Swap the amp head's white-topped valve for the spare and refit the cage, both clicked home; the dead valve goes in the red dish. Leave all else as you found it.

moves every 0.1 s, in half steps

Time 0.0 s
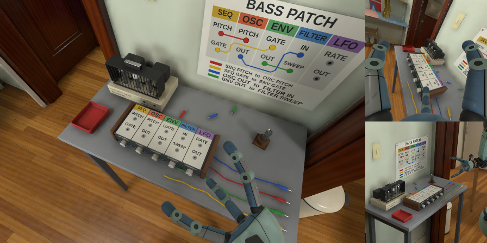C557 R511586276437507578577517561142t500418647i571541647m429541647e514503222

hold
B504503500
B514510500
B526518500
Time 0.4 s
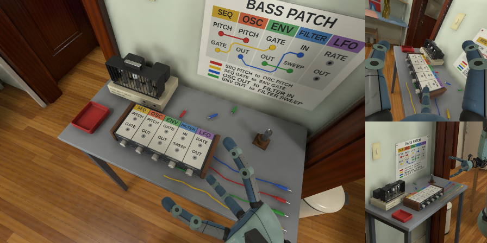C557 R511586280437507578578516561142t500418647i571541647m429541647e513503225

B535523500
B535524500
B528520500
B515511500
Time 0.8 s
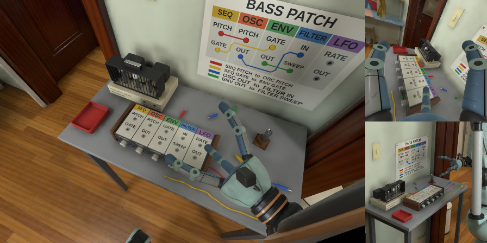C557 R511587298437508578577517561142t500418647i571541647m429541647e514503242

hold
hold
hold
hold
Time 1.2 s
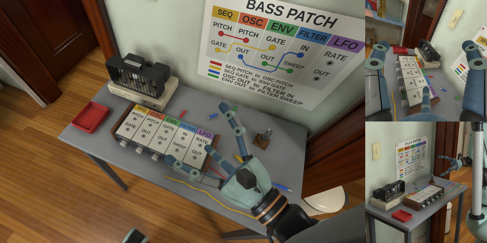C557 R511586297437507578577516561142t500418647i571541647m429541647e514503243

hold
hold
hold
R483498525495498489500t500507500i494497500m506497500
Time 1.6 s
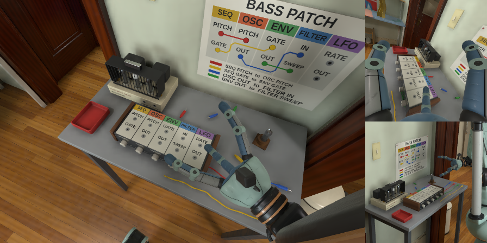C557 R511587298437508577578516561142t500418647i571541647m429541647e514503243

R467498549490496476500t500512500i490494500m510494500
R457498562489494470500t500511500i490494500m510494500
R458498564488494468500t500509499i491495499m509495499
R458498564488494466500t500506500i491495500m509495500
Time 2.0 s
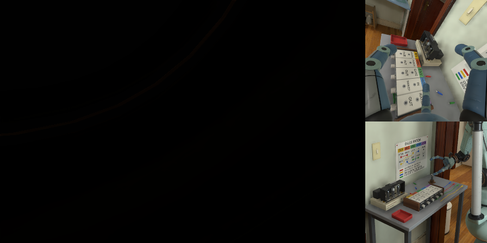C557 R502587311438529573577503564119t500432647i558534647m442534647e501495247

R456498564488494466500t500505500i490495500m510495500
R456498564486496468500t500505500i490494500m510494500
R456498566486496468500t500507500i490494500m510494500
R454498566488494466500t500508500i490494500m510494500
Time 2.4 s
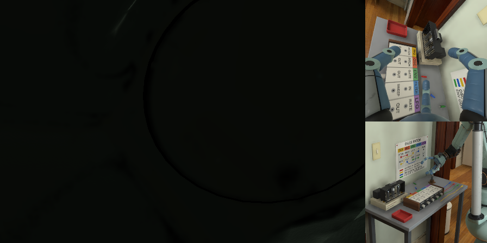C557 R492587326445551566573491568097t500439647i547527647m453527647e486489248

R454500566488494466500t500508500i490494500m510494500
R456500564486496466500t500508500i490494500m510494500
R456500564486496466500t500508500i490494500m510494500
R454500565488494468500t500509500i489494500m511494500
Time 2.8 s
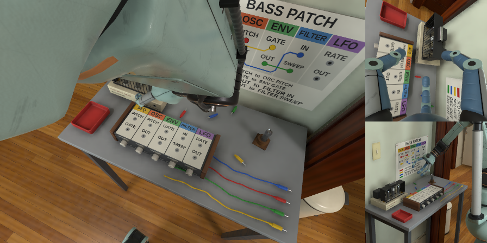C557 R482588340457570558566480573073t500449647i535520647m465520647e476486248

R454500566488494468500t500510500i489494500m511494500
R456502564488494466500t500512500i490494500m510494500
R456502564488494466500t500512500i495497500m505497500
R454502565488494468500t500512500i497498500m503498500
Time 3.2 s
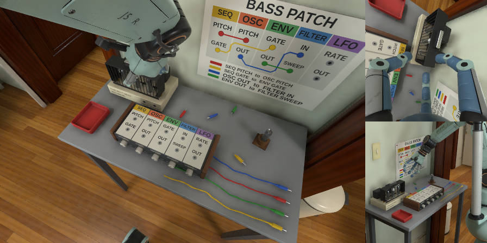C557 R472589354474583549555472578048t500463647i525515647m475515647e471487253

R454502565488494468500t500506500i498499500
R454502566488496466500t500507498i488493496m512493496
R456504564488496468500t500505500i499500500m501500500
R462504556489496472500t500510497i490494495m511494495
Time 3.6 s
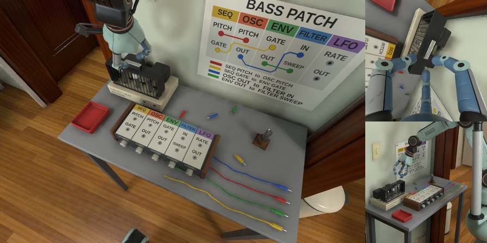C557 R463590368493592540544467584034t500471646i520511645m480512645e466491264

R471504544492496477500t500502501i505503502m495503502
R483502525497498486500
hold
hold
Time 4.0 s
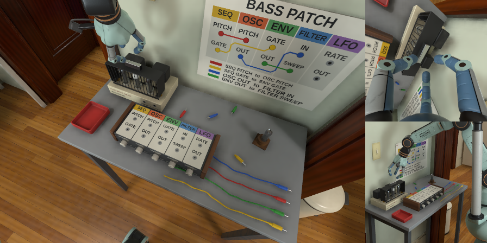C557 R460590372500593537540466585038t500472647i523513647m477514647e463495270

hold
Rm499500500
hold
R501506506492500500500
R504520516477500499500
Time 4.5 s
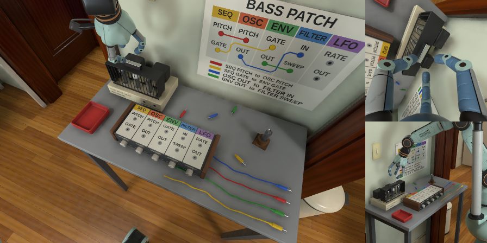C557 R460591372500594535540468586040t500472647i524514647m476514647e463495271

R505530521467500500500
R506534523465500500500
R505534521465500500500
R505534519469500501500
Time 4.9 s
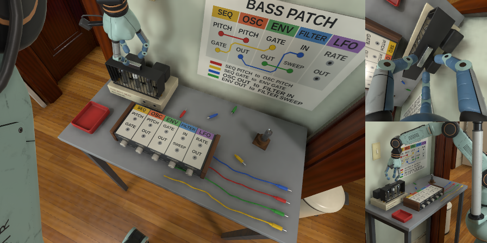C557 R461598376501599510540491591040t500472647i524514647m476514647e462509287

R503536514478500501500
R501538506
R502530501
R502514500
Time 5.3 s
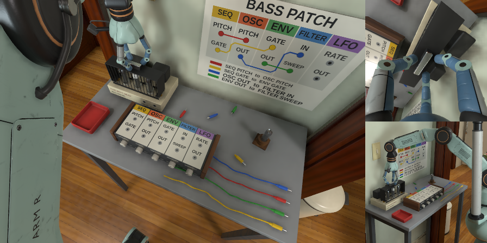C557 R461605378500600500540500592040t500472647i524514647m476514647e462517295

hold
hold
Rt500506500i494496500m506497500
Rt500512500i489493500m511494500
Rt500512500i488493500m511494500
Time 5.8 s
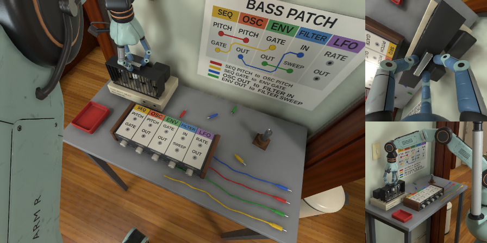C557 R461606378500600500540500592030t500477647i520511647m480512647e462517294

Rt500510500i492496499m509495499
Rt500506496i492496495m507496495
Rt500516490i482490486m518490487
Rt500526482i473484475m527484476
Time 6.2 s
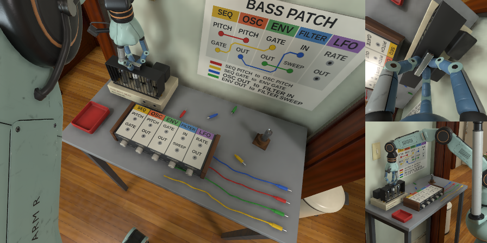C557 R461606378500600500540500592012t500480647i508506644m491507644e462517294

R500500502t500528481i476484478
R500496502t500530481i479483482m521484482
R500492502t500529482m520483483
R500486500i480482482
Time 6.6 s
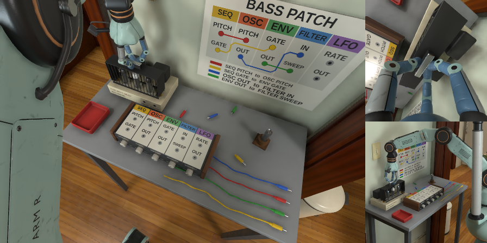C557 R461605378500600500540500592007t500483645i505506642m494507642e462517294

R500480500t500528483i477483478m523483479
R500474500
R500458498
R500438498
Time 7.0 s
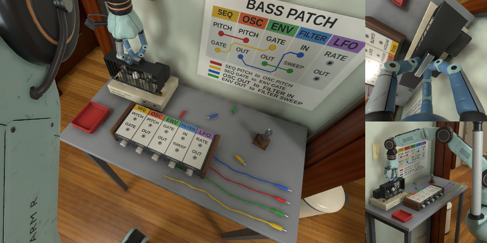C557 R461599378500600500540500592007t500483645i505506642m494506642e462515293

R505416497
R514408490
R543432473
R574462458
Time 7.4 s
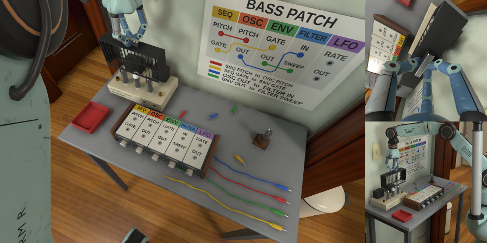C557 R466582375500600501540499592007t500483645i505506642m494506642e464510288

R590484448
R594494445
R592498447
R592498447
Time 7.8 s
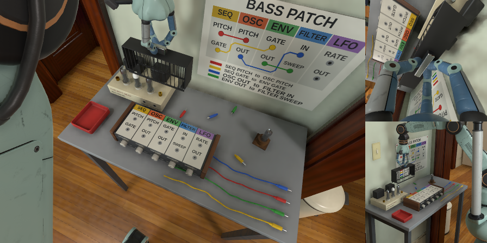C557 R486580364500600501540499592007t500483645i505506642m494506642e472502279

R594498445
R596498444
R594498445
R594498445
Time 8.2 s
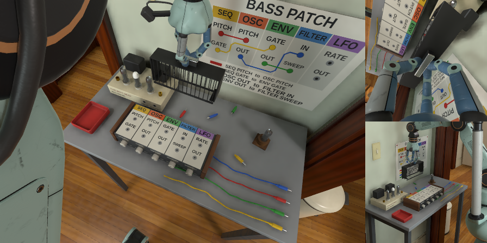C557 R507580352500600501540499592007t500483645i505506642m494506642e479498271

R592500447
R590506448498498499500
R578532455
R556560468
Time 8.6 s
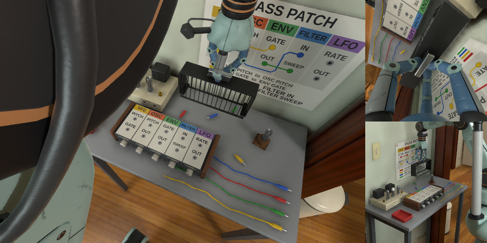C557 R526583341500600500539500592007t500483645i505506642m494506642e485498267

R529574485
R509570496
R500542500
R498512500
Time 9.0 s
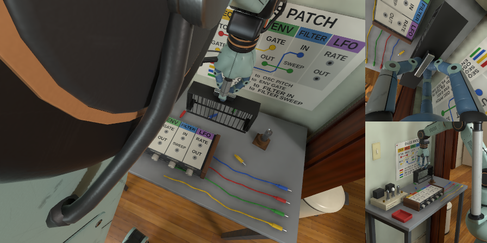C557 R530597339500600500539500592007t500483645i505506642m494506642e489501270

hold
hold
R497526495502500500500
R494556491504500499500
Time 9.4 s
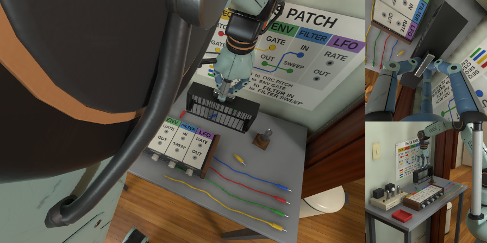C557 R530599338500600500539500592007t500483645i505507642m494506642e489501270

R494574493
R498576499
R500562500
R500542500
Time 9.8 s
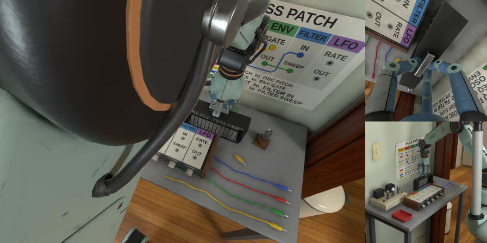C557 R529615338500600501539499592007t500483645i505506642m494506642e491505274

R500528500
R500518500
R500510500
hold
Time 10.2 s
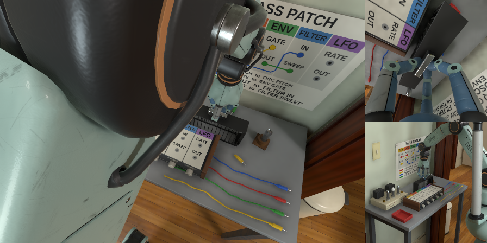C557 R529619338501600502539498592007t500483645i505507642m494506642e492507275

hold
Rt500515493i487491491m513491491
Rt500501500i499500500m501500500
Rt500498500i502501500m498501500
Rt500496500i503502500m497502500
Rt500491500i511505501m490504501
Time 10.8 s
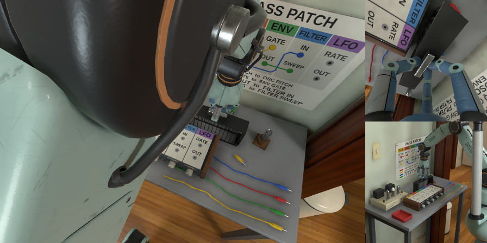C557 R529619338501600501539498592012t500481645i507509642m492509642e492507275

Rt500488501i515505503m487505503
Rt500486502i516505504m486505504
Rt500487502i510503503
R500492500500498500500t500489502i507502502m493502502
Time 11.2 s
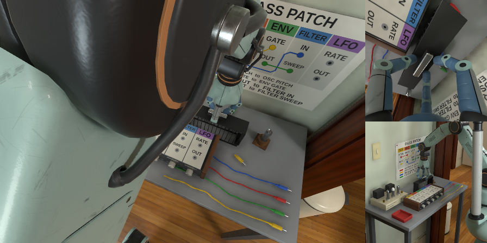C557 R529619338501600501539498592039t500468646i522513645m479513645e492507275

R500470500500496498500t500497502i505501502m494502502
R495446505503490495500t500508498i492495497m507495497
R484434510506480492500t500522493i478487489m522487489
R463446519507470488500t500503500i499500500m501500500
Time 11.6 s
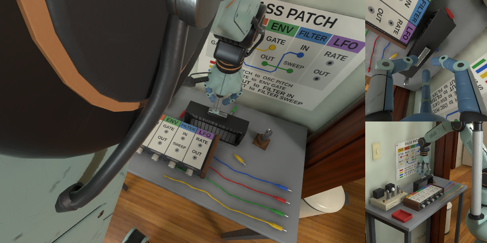C557 R527607340505600505528494596017t500478643i512507641m488507641e488502271

R438472533509466486500t500507498i493496497m507496497
R420494544509466486500t500492504i514508506m486508506
R411502548509466487500t500496502
R409504549509466487500
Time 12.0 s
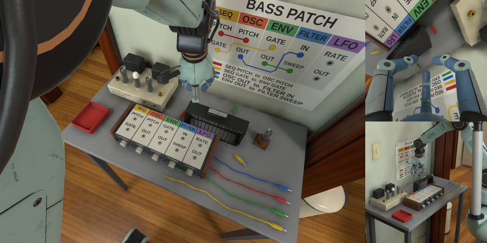C557 R510606349513598514501485599035t500473646i522512646m479512646e479498270

R411504548509466487500
R409504549509466487500
R408504547509466487500
R408504547511466487500
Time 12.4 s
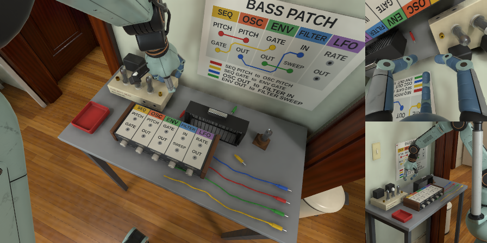C557 R489607360518595525474480594040t500472647i524514646m476514646e471497272

R409504549511466487500
R411506548509466487500
R411506548509468487500
R416504545509470487500
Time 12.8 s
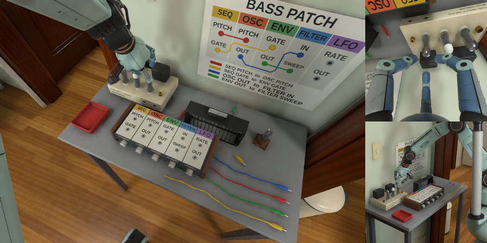C557 R470607371520591537449477583040t500472647i524514646m476514646e463499276

R423504541510472489500
R445504528506478492500
R476500512503490497500
hold
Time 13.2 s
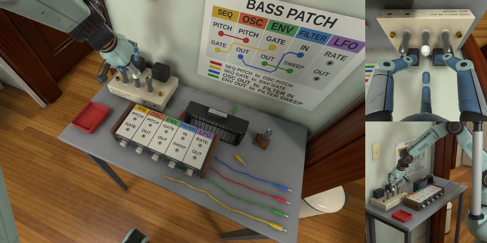C557 R460608376519589542438477575040t500472647i524514646m476514646e458501279

hold
hold
hold
R500518500
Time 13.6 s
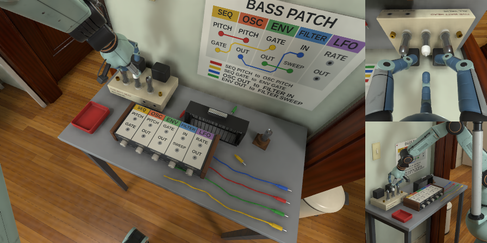C557 R460608376519588543438477575040t500472647i524514646m476514646e458501279

R500536498
R500542500
R500538500
R500536500
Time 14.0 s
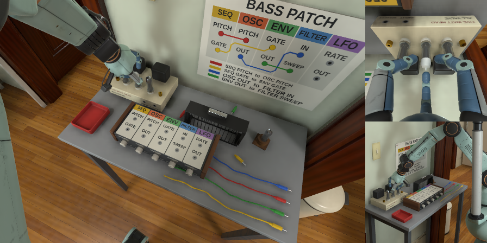C557 R460617375519589542438477575040t500472647i524514646m476514646e458504283

R500530500
R500518500
hold
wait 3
Rt500512500i490494500m510494500
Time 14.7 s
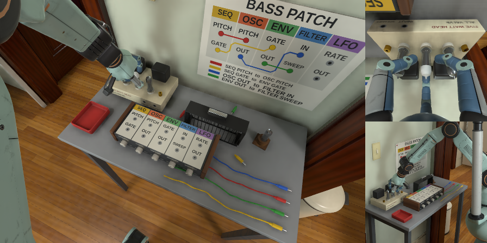C557 R460620375519589542438477575040t500472647i524514646m476514646e458506285

hold
Rt500512500i490494500m510494500
Rt500503499i496498499m504498499
Rt500509495i489494494m511494494
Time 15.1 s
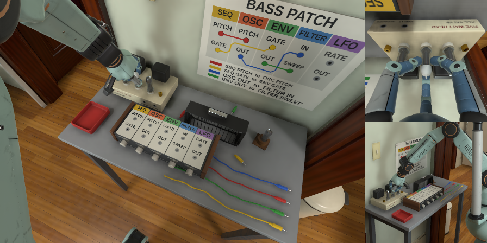C557 R460620375519589542438477575020t500482647i516509647m484509647e458506285

Rt500516491i480489487m520488487
Rt500520488i476486483m525485482
Rt500517491i480488487m521488486
R500496498t500512494i485491491m516491491
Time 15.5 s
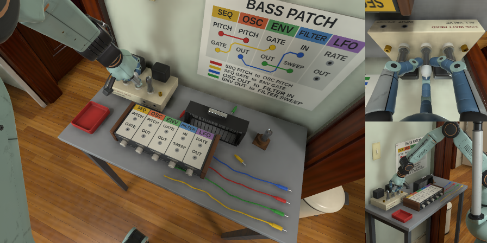C557 R460620375519589542438477575016t500484645i514508645m486508645e458506285

R500490500m515491491
R500484502
R500482500
R498470499
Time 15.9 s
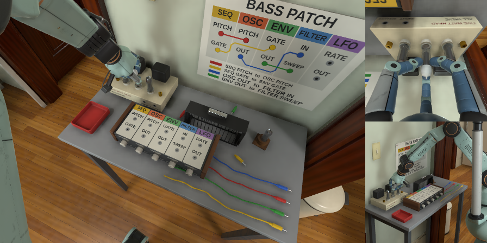C557 R460616375519589542438477575017t500484646i514508645m486508645e458505283

R496452499
R481444488498494500500
R455452468494484501500
R433468452492476500500t500514493i483489489m516490490
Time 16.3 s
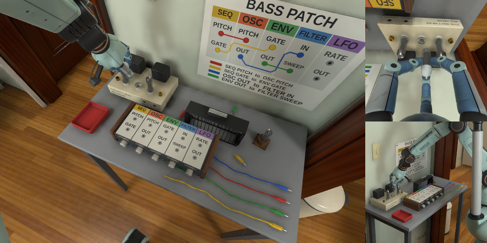C557 R453606371515590542432478571017t500484646i514508645m486508645e457499276

R419486445490472500500
R414504442488470503500t500516491i481488487m518489488
R414516442488468503500t500518490i478487485m520487486
R417530446488466503500i477486484m521487485
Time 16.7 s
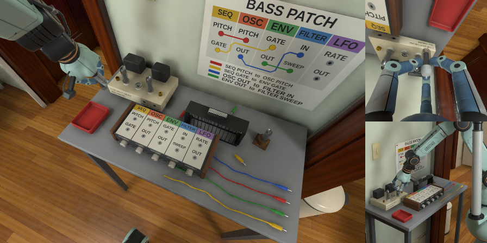C557 R434607358505593537418483554016t500484645i515508645m487508645e453494270

R422544449486466503500t500519490m521487486
R434556456488468501500
R448560465490474502500
R466546477492482502500t500516491i480488487m517489489
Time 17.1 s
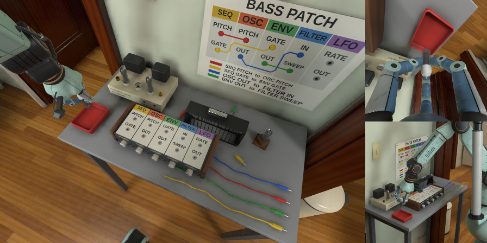C557 R421619349497595530408486537016t500484646i515508645m487508645e448497273

R486520491t500518490i478487485m519488487
R497504497t500516491i480488487m517489489
Rt500513494i484490491m513491493
hold
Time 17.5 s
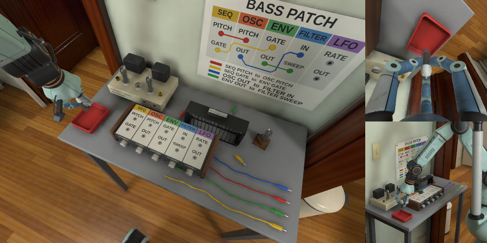C557 R420620348496596529407486535016t500484646i515508645m487508645e447498274

R498508511t500510495i487492493m510493495
R496522528t500509496i489493494m508494496
R495532538t500508497i491494495m507495497
R493534541t500507497i492495496m506496497
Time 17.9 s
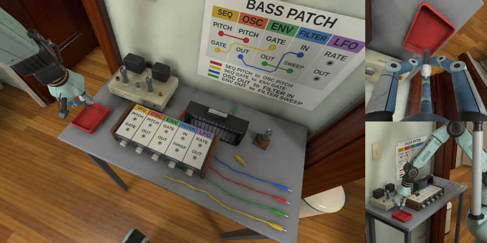C557 R419625354496596529408486535017t500483646i515508646m486508646e446502279

R495532532500502502500i493495496m505496497
R498528519t500507497i494496497m505497498
R498524509t500506497m504497498
R499524504
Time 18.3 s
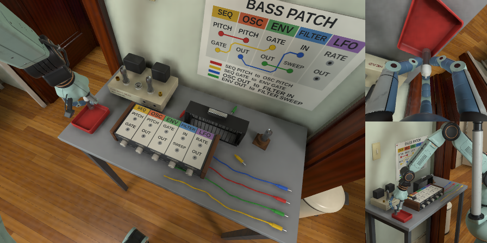C557 R418631358496596529408485536018t500483646i515508646m485508646e444507285

R500518492i494496497
R502510475i495496497m504497498
R504508464i494495497
R504510466i494494496m506497497
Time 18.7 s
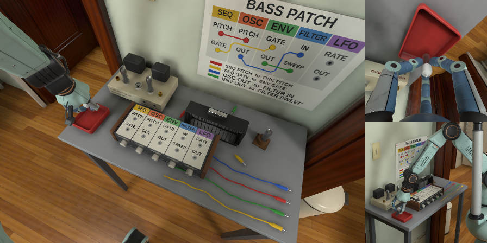C557 R419633352496596529408485536017t500484645i515508645m485507645e444506284

R502512475t500506498i493493496m507497497
R503516477t500505498i493494496m505498498
R503520479t500506497m505498498
R502520483i491496496m506498498
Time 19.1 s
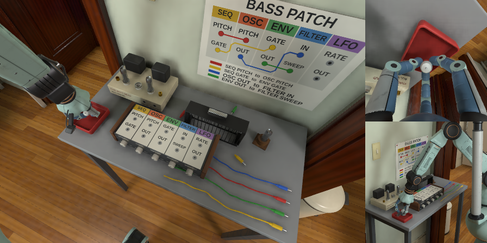C557 R420636348496595530408485536019t500484646i516507646m484508645e444506283

R501518487i490496495m509496497
R500514492
Ri489496495
Ri489497495
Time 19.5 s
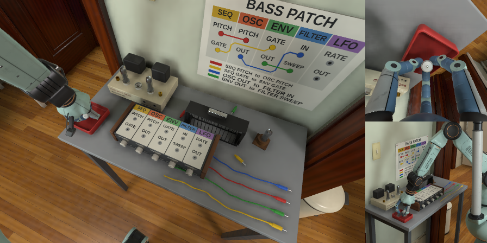C557 R419637347495595530408484536020t500485645i516507646m482510646e444506283

hold
Rt500502499i494498497m506497498
Rt500499500i500499500m501500500
Rt500498500i502501500m498501500
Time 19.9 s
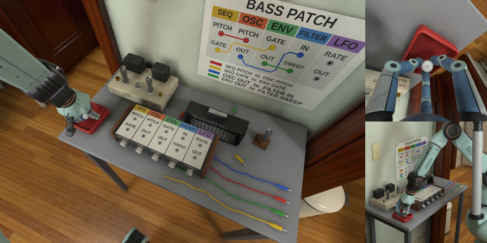C557 R419637346495595530408484536022t500484645i518507646m481511646e444506283

Rt500496500i504502500m496502500
Rt500493500i505504499m495503500
Rt500493501i504505500
Rm498501500
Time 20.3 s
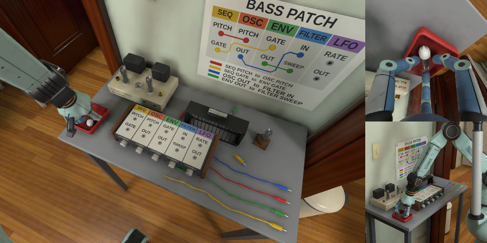C557 R420638346496596529408485536034t500477646i522511646m476513646e444506284

Rt500497501i501502501m501500500
hold
hold
R502476500
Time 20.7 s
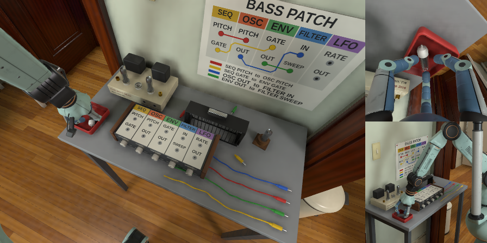C557 R420638346496596529408485536036t500475646i523513647m478513646e444506284

R502450500
R508430498502504500500
R518422496502508500500
R542424494502512500500
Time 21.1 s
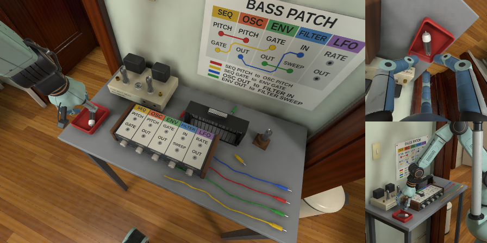C557 R423622346497595530409485540036t500475646i523513647m478513646e447498275

R568434492504512499500
R587456487504512499500
R597478485502510500500
R602492486501510498500
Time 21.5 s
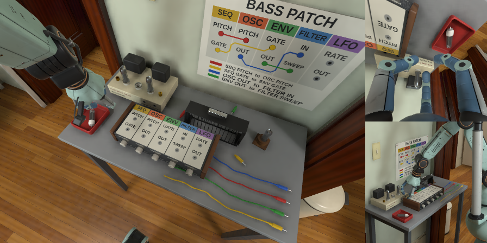C557 R442614343500594533413484547036t500475646i523513647m478513646e456492265

R603496485501510498500
R603496485504510499500
R603494485504510499500
R603496485501510498500
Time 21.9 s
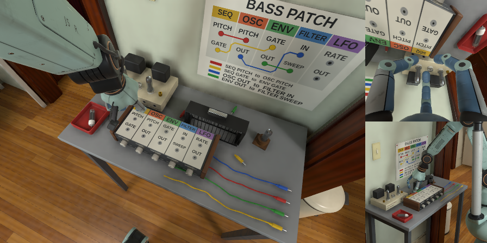C557 R465613340503594535417483553036t500475646i523513647m478513646e464489260

R603496485501510498500
R603496485502510500500
R603496485504510499500
R602494486503510497500
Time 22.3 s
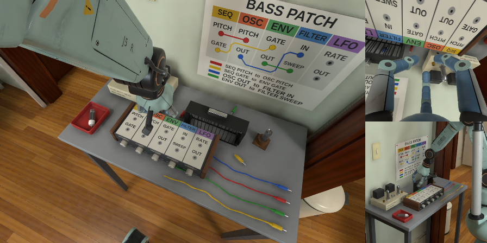C557 R488612338505593537421481558036t500475646i523513647m478513646e471489258

R603494485501510498500
R603496485502510500500
R605498485504510499500
R605496485503508497500
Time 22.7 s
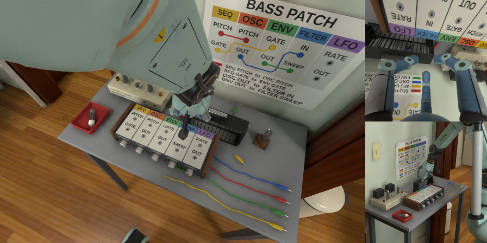C557 R511611335508592538425480564036t500475646i523513647m478513646e477490257

R603496484501508498500
R602496486501510498500
R602496486503510497500
R602496486503510497500
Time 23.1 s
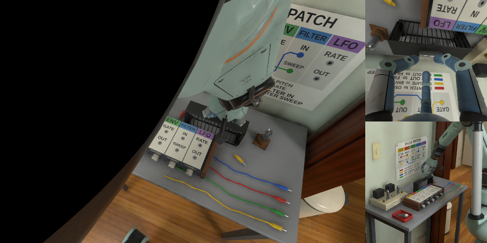C557 R534610332512591539430480568036t500475646i523513647m478513646e485493257

R603496484502510500500
R603496485504510499500
R603498485503510497500
R597510485501510498500
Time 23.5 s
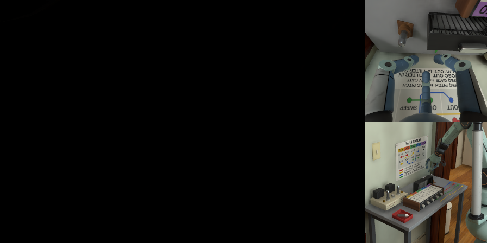C557 R557609329515590540435478572036t500475646i523513647m478513646e495497258

R593526486502508500500
R574542491
R550548494
R526532498
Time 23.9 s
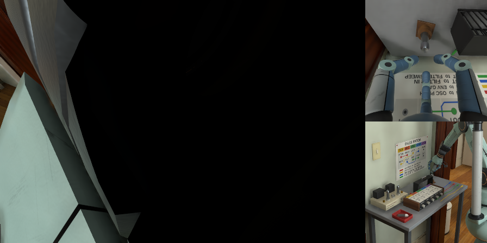C557 R571618327515590540437478574036t500475646i523513647m478513646e506506261

hold
hold
hold
R494516493500500498500t500497500i501501499m498501500
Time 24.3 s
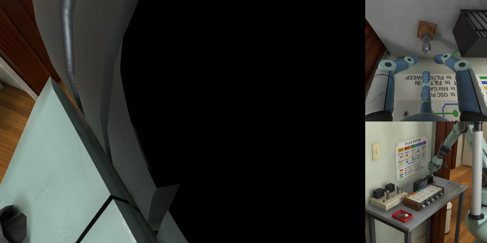C557 R571619327516590541436478574036t500475646i523513647m478513646e507507262

R491532490501498498500
R494540493i501501500
R500540498
R500540500
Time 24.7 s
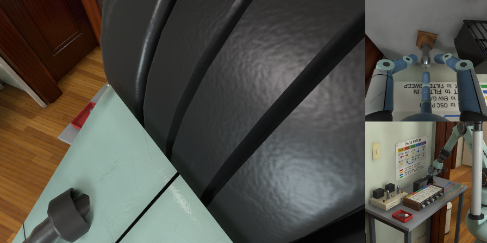C557 R570628325516590541436478573040t500472646i524514647m476514646e509509263

R500536500
R500520498
hold
R500500500
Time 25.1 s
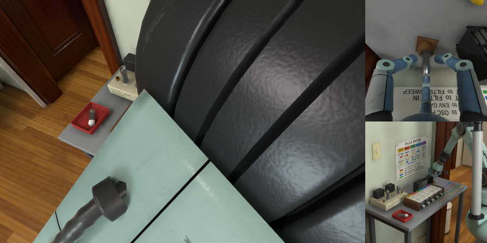C557 R570631325516590541436478573040t500472646i524514647m476514646e511512264

hold
Rt500505500i495497500m505497500
Rt500511500i489494500m510494500
Rt500511500i489494500
Rt500509500i493496500m507496500
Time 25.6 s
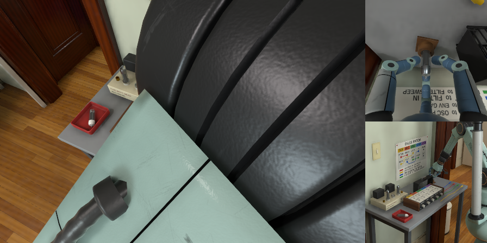C557 R570631325516590541436478573023t500480646i516509647m483510647e511512264

Rt500505498i492496496m507496497
Rt500512494i483491490m516491491
Rt500519489i475485482m525486483
Rt500519489m524486483
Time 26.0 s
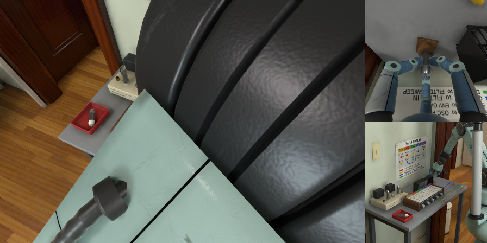C557 R570631325516590541436478573016t500483646i514508646m486508645e511512264

R500498500i476486483m522487485
R500486500
R500474500i476486483m521488486
R498468499
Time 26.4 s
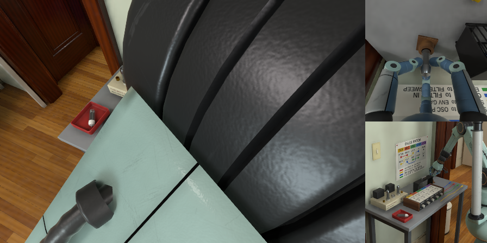C557 R570628325517590541436478573015t500484645i514508646m487508645e510510263

R498462499498500500500
R500444500
R497426503498500500500
R485412508496500501500
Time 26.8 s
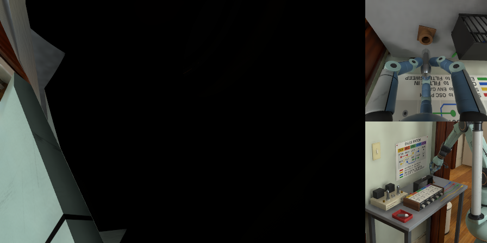C557 R570616325516590540436479574015t500484645i514508646m487508645e505504260

R470406513496500501500
R446422525497502503500
R426444534497502503500
R414466543497500503500i476485483
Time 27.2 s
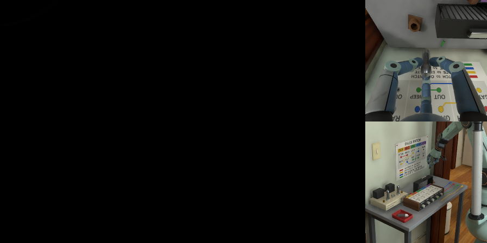C557 R559599330516591538437480575015t500484645i514508646m487508645e494496257

R408486545497500503500
R404494546496500501500
R405496543496500501500
R406498545497500503500
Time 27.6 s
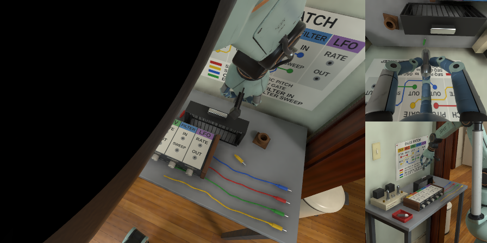C557 R538597340516592535437482575015t500484645i514508646m487508645e485493258

R406498545
R404498546499500502500i476484482m520488487
R404496544497502503500
R404496546
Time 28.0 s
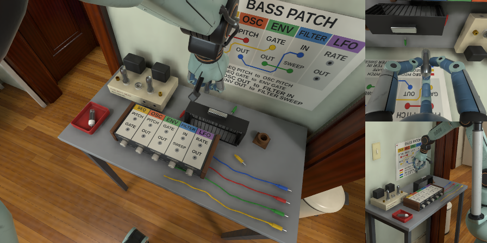C557 R517596349515593533438483576015t500484645i514508646m487508645e478492261

R406498545499500502500
R404498546497500503500
R406498545
R406496545499500502500
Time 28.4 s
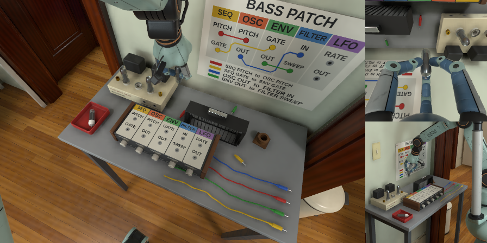C557 R495596359514594531438484577015t500484645i514507646m487508645e472493266

R404496544499500502500
R404498544497500503500
R406498545
R408504545499500502500
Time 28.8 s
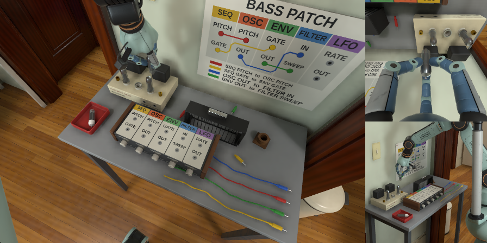C557 R474595369513595529439485578015t500484645i514507646m487508645e465497273

R415512539497500503500
R439530529
R465548519500500500500
R485560508
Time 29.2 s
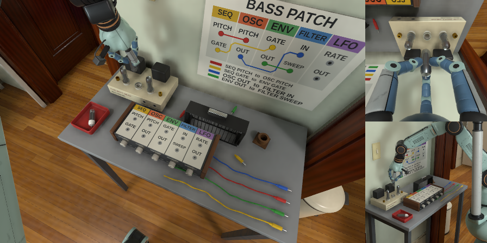C557 R460602375513595527439486578015t500484645i514507646m487508645e459503281

R496564501t501519489m519488488
R502560500
R502552500
R500530500
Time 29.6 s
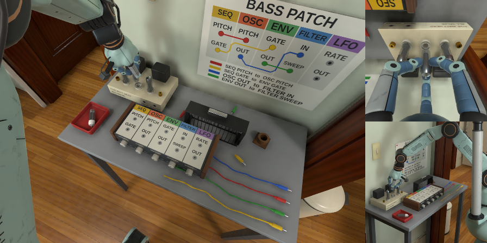C557 R460615376512595527439486578015t500484645i514507646m487508645e459507286

hold
hold
hold
R502506501500500502500
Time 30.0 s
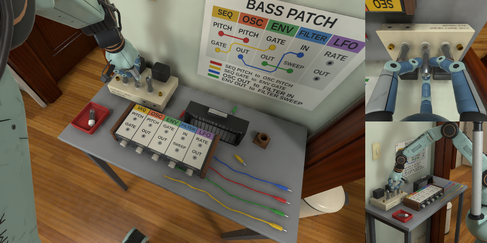C557 R460616376512595527439486578015t500484645i514507646m487508645e459508286

R505510505499500502500
R505512503
R502510501t501519489i477483482
R500510500
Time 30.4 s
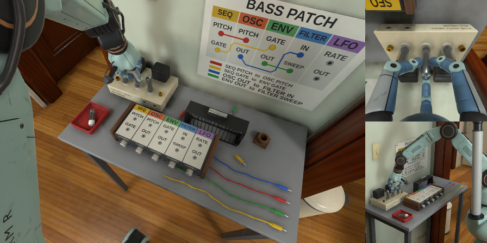C557 R461618376511596527439485578015t500484645i514507646m487508645e460509288

R500510500
R500510500
R500510500
R500506500
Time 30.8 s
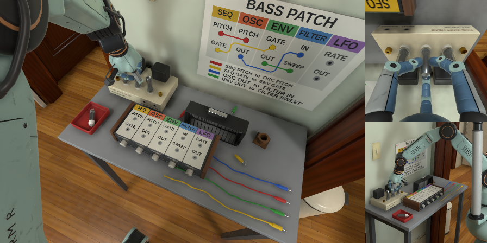C557 R460620376511596527439485578015t500484645i514507646m487508645e460510288

Rt501519489m518488489
hold
hold
R500510500
R500518500
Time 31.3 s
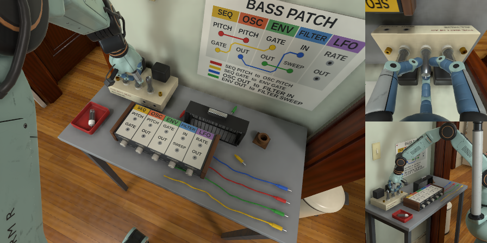C557 R460621376511596527439485578015t500484645i514507645m487507645e460510289

R500522500
R500528500
R500530500t500518491i476486484m522487485
R500530502
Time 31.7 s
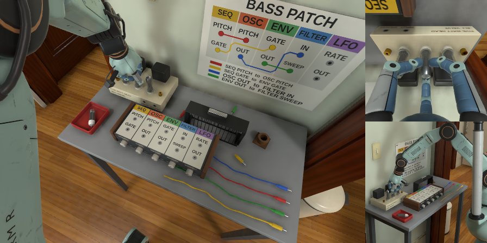C557 R460621376511595528439485578015t500484644i513508645m487507645e460510289

hold
hold
R500516502
R500504502
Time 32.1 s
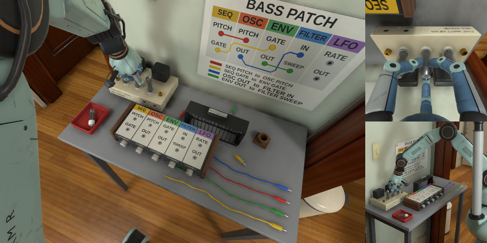C557 R460621376511596527439485578015t500484644i512509645m487508645e460510289

R500498502
R500496502
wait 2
Rt500509496i487492493m512493494
Rt500501500i499500500m501500500
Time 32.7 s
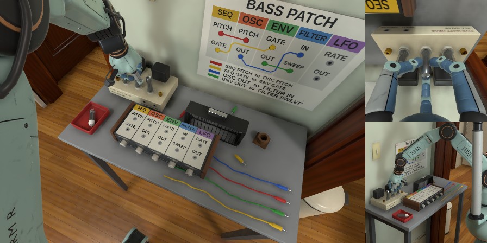C557 R460621376511596526439486578015t500484645i513508645m487507645e460510289

Rt500498500i502501500m498501500
R500498500t500496500i503502500m497502500
Rt500491500i508505500m492505500
Rt500490500i510505500m491505500
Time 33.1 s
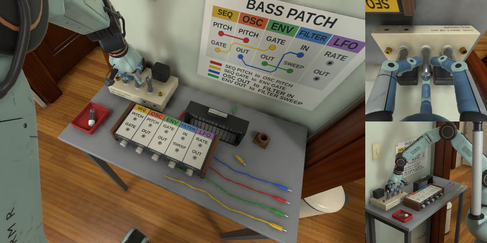C557 R460620376511596527439485578024t500479646i517510646m483509645e460510288

Rt500493501i507504501m493504501
hold
R500488500m498501501
R500464500
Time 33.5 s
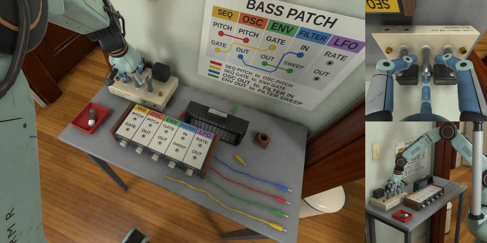C557 R460619376511596527439485578039t500472646i524514647m477513646e460509288

R501444498500504502500
R503436497499508502500
R520448489497516503500
R543468475495526505500
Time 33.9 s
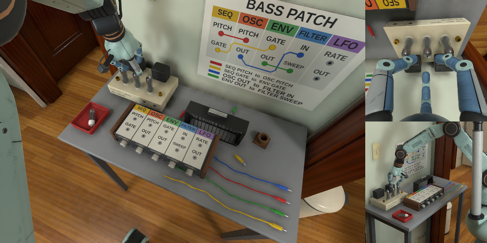C557 R462607375512596525445485582040t500472647i524514647m476513646e460505283

R565486464494532508500
R579496459494534510500
R582500458494534508500
R582500456494534508500
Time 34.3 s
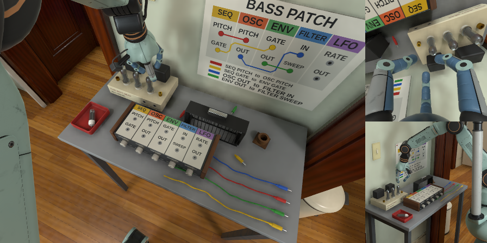C557 R478605366511598518468486594040t500472647i524514647m476513646e467501279

R581502454492534508500
R581502454492534508500
R582502456494534508500
R582502456494534508500
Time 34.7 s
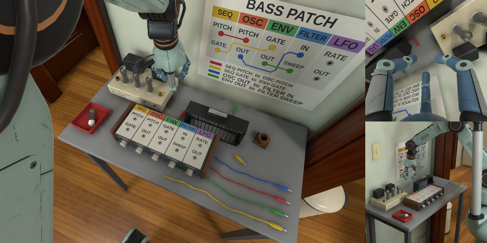C557 R496606356508599511494490599040t500472647i524514647m476513646e475500275

R582502456493532506500
R582502456493532506500
R582502456494534508500
R582502456494534508500
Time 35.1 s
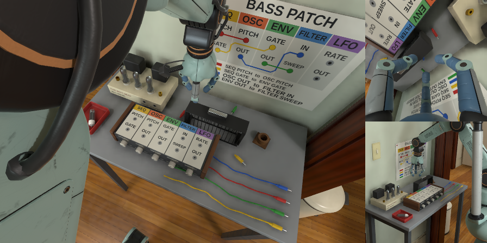C557 R515606346504600504520495598040t500472647i524514647m476513646e482501273

R577502459494532508500
R569500463495528505500
R547500474497520503500
R520502487
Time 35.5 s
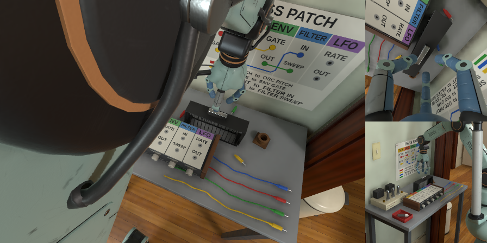C557 R529606338500600501540499592040t500472647i524514647m476513646e489503272

hold
hold
R499518502
R499536502
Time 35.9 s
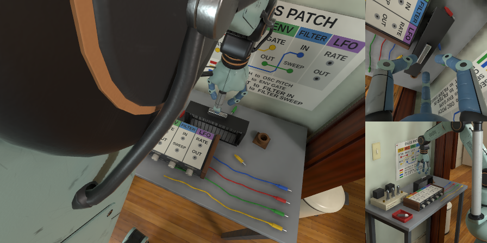C557 R529608338500600500540500591040t500472647i524514647m476513646e490503272

R500542502
R500536502
R500532500
R500528500
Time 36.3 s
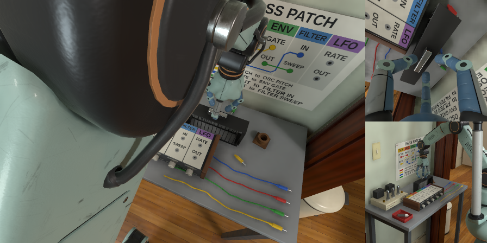C557 R529616339500600500540500591040t500472647i524514647m476513646e491507275

R500516500
hold
R500500500
hold
Rt500506500i495496500m505497500
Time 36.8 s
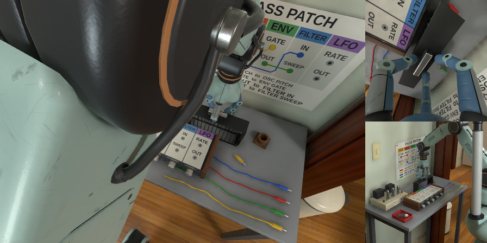C557 R529618339500600500540500591040t500472647i524514647m476513646e492507276

Rt500512500i489493500m510494500
Rt500512500m510494500
Rt500509500i489494500m511494500
Rt500504497i493496495m507497496
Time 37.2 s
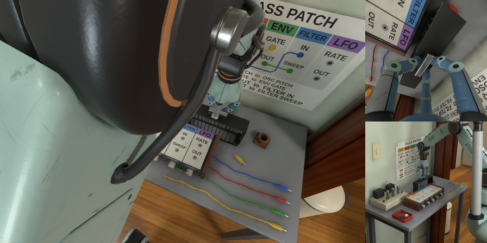C557 R529618338500600500540500591018t500482648i514509648m486509648e492507276

Rt500515490i481489485m518489486
Rt500525482i472482474m527483475
Rt500527482m524483478
R500496500t500528482i481482483m520482483
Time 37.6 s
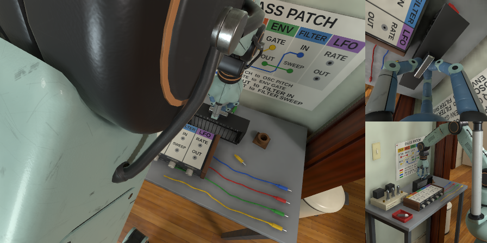C557 R529618339500600500540500591008t500484644i505508641m494508641e492507276

R500484500i482481483m519481483
R500466500
R500446498t500528482i482480483
R500426498
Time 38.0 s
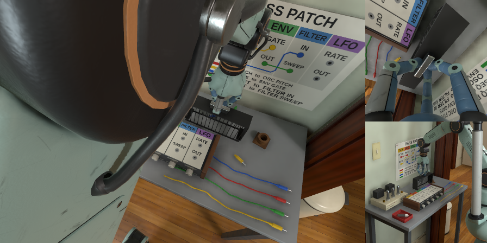C557 R529609338500600500540500591007t500484644i505508642m494507642e490505274

R500408500t500527483i483479483m518480483
R498400500
R493396504
R482402510i484479484m517480483
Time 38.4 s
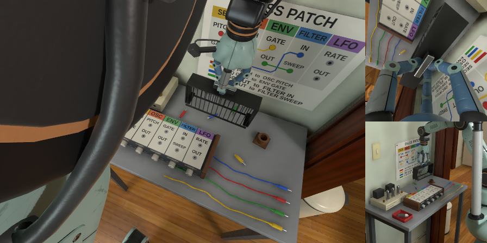C557 R528587339501600501540499592007t500483645i505507642m494507642e486499268

R455432525
R428462542t500528482i485479484m516479483
R414486552
R410498552
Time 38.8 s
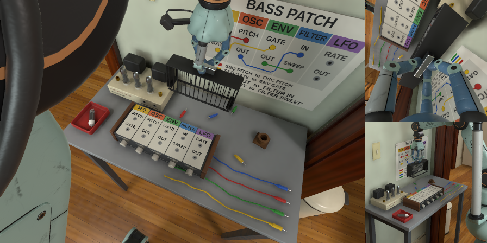C557 R512580348501600500540500591007t500483645i505507642m494507642e481497269

R410502552i487478485m515479484
R410502552
R410504552
R408504553500498502500t500529481i488478485m513479484
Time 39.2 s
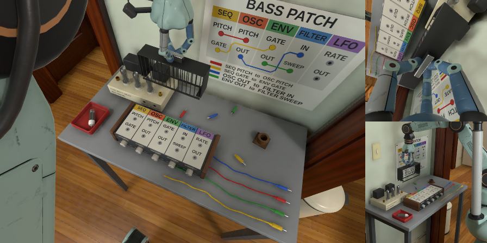C557 R492581360501600500540500592007t500483645i505507642m494506642e474500275

R410502552
R410502552i489477486m512478485
R410502552
R412502552
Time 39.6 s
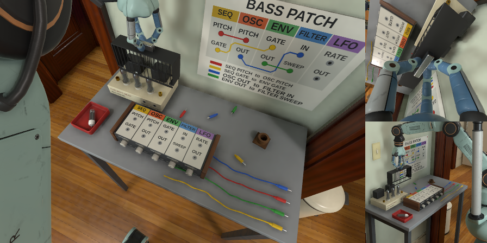C557 R472582371500600500540500592007t500483645i505506642m494506642e467506284

R420502546i491477487m511478486
R437502536
R466500521
R489498507
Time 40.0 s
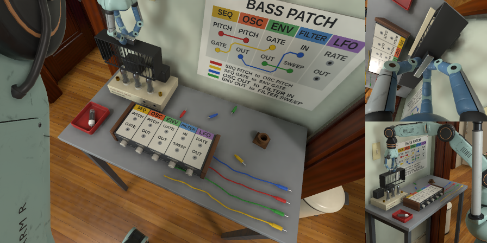C557 R461582378500600500540500592007t500482645i505506642m494506642e461513291

R500498500t500530480i493476488m510478487
hold
R500504500i493477488m509477487
R500524500500498498500
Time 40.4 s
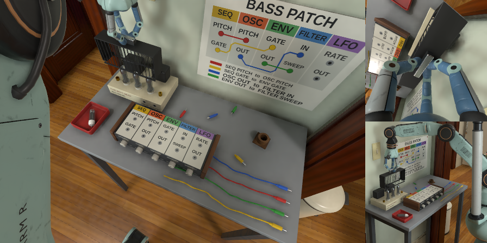C557 R461583378500600500539500592007t500482645i506506642m494506642e461513291

R500546500499496496500
R498560500
R498566500
R500562500
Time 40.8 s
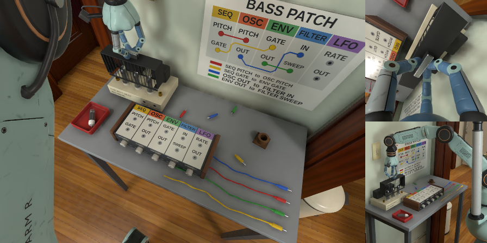C557 R460597378502600499538500593007t500482645i506506642m494506642e461515292

R502552500
R502528500t500531479m508477487
R500508498
hold
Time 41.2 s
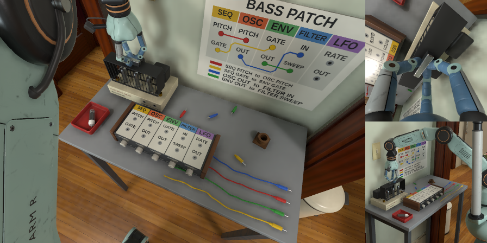C557 R461602378502600500538500593007t500482645i506506642m494506642e461516294

R500498500
R500500500
R500506500
R500510500
R500510500
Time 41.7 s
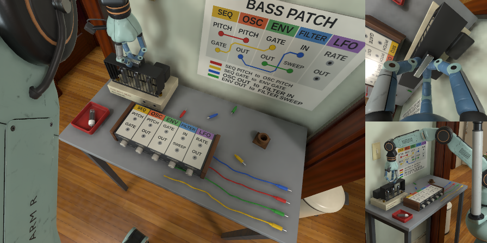C557 R461603378502600500538500593007t500482645i506506642m494506642e461517294

R500510500
R500512500
R500514500
Rt500532478i493477489
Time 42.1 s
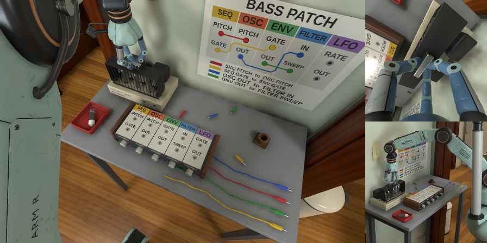C557 R461606378502600500538499593007t500482645i506506642m494506642e461517295

R500504500
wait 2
R500512500
R500518500
R500526500
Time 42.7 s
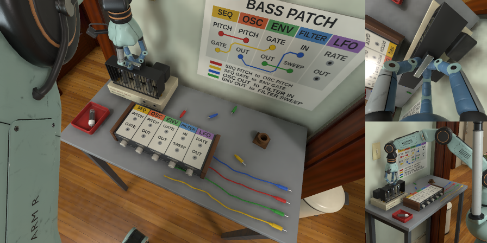C557 R461606378502600500538499593007t500482645i506506643m494506642e461518295

R500530500t500528483i477484477m523485478
R500534500
R500534500
hold
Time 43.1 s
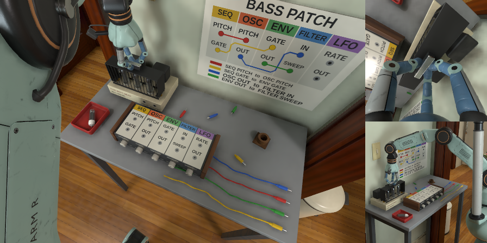C557 R461607377501600500538499593007t500484643i505508641m494508641e461518295

Rt500525486i478482479m523483480
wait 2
R500518502
R500504502
R500496502
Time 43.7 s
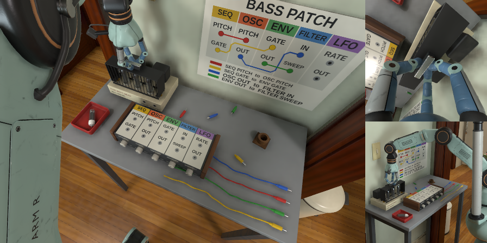C557 R461607377501600499538500593007t500484644i505508641m494508642e461518295

R500492502t500526485
R500492502
R500492502m523483479
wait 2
R500494502t500514493i488490491m512491491
Rt500501500i499500500m501500500
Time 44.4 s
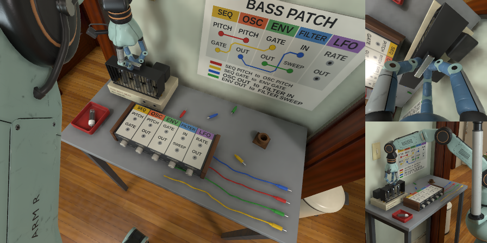C557 R461606377502600499538500593008t500483645i505507642m494507642e461518295

Rt500498500i502501500m498501500
Rt500496500i503502500m497502500
Rt500492499i510505501m490505501
Rt500490500i513505503m487505503
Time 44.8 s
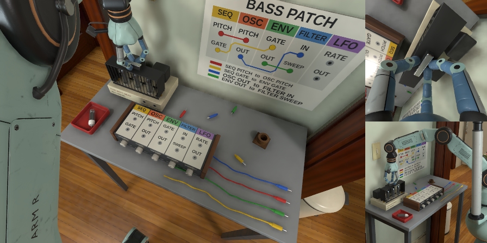C557 R461605378502600500538500593020t500476645i511511643m488510643e461517294

Rt500493501i513504503m487504503
Rt500498501i510502503m491502503
R500490500m495501502
R500470500i504501501m497501501
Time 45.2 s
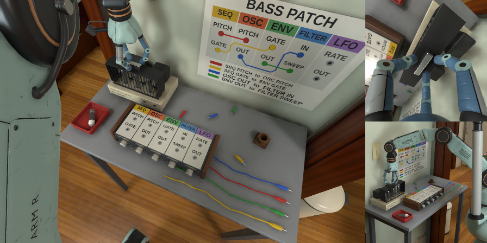C557 R461604378502600500538500593038t500472646i522513646m477513646e461517294

R496458493508502498500
R491462478519502493500
R485466464526500490500
R483468457530500487500
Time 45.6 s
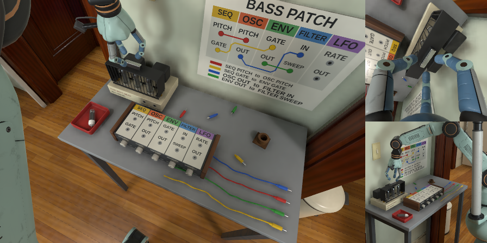C557 R459595373507599515538483591040t500472646i524514646m476514647e460506284

R483470457530502487500
R482470459530502487500
R484472461530500489500
R485474463526500490500
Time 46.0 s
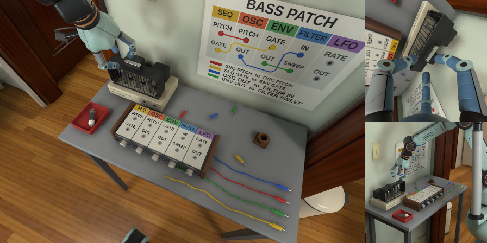C557 R455589364516591537536459584040t500472646i524514646m476514647e458492267

R487480472519500491500
R493492487509500496500
R500500498
hold
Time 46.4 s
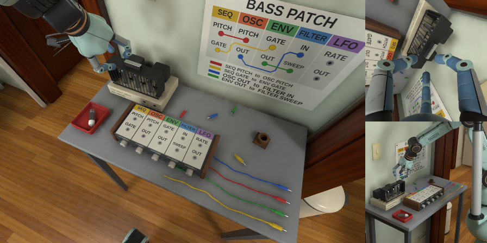C557 R454587362519588543535453581040t500472646i524514646m476514647e458489260

hold
hold
hold
hold
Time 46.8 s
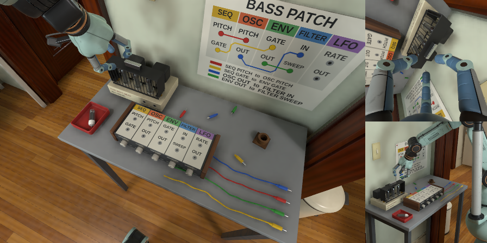C557 R454587362519588543535453581040t500472646i524514646m476514647e458489260

hold
hold
hold
hold
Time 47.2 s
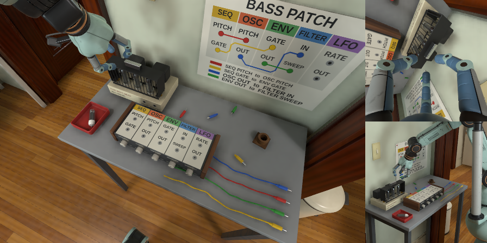C557 R454587362519588543535453581040t500472646i524514646m476514647e458489260

done
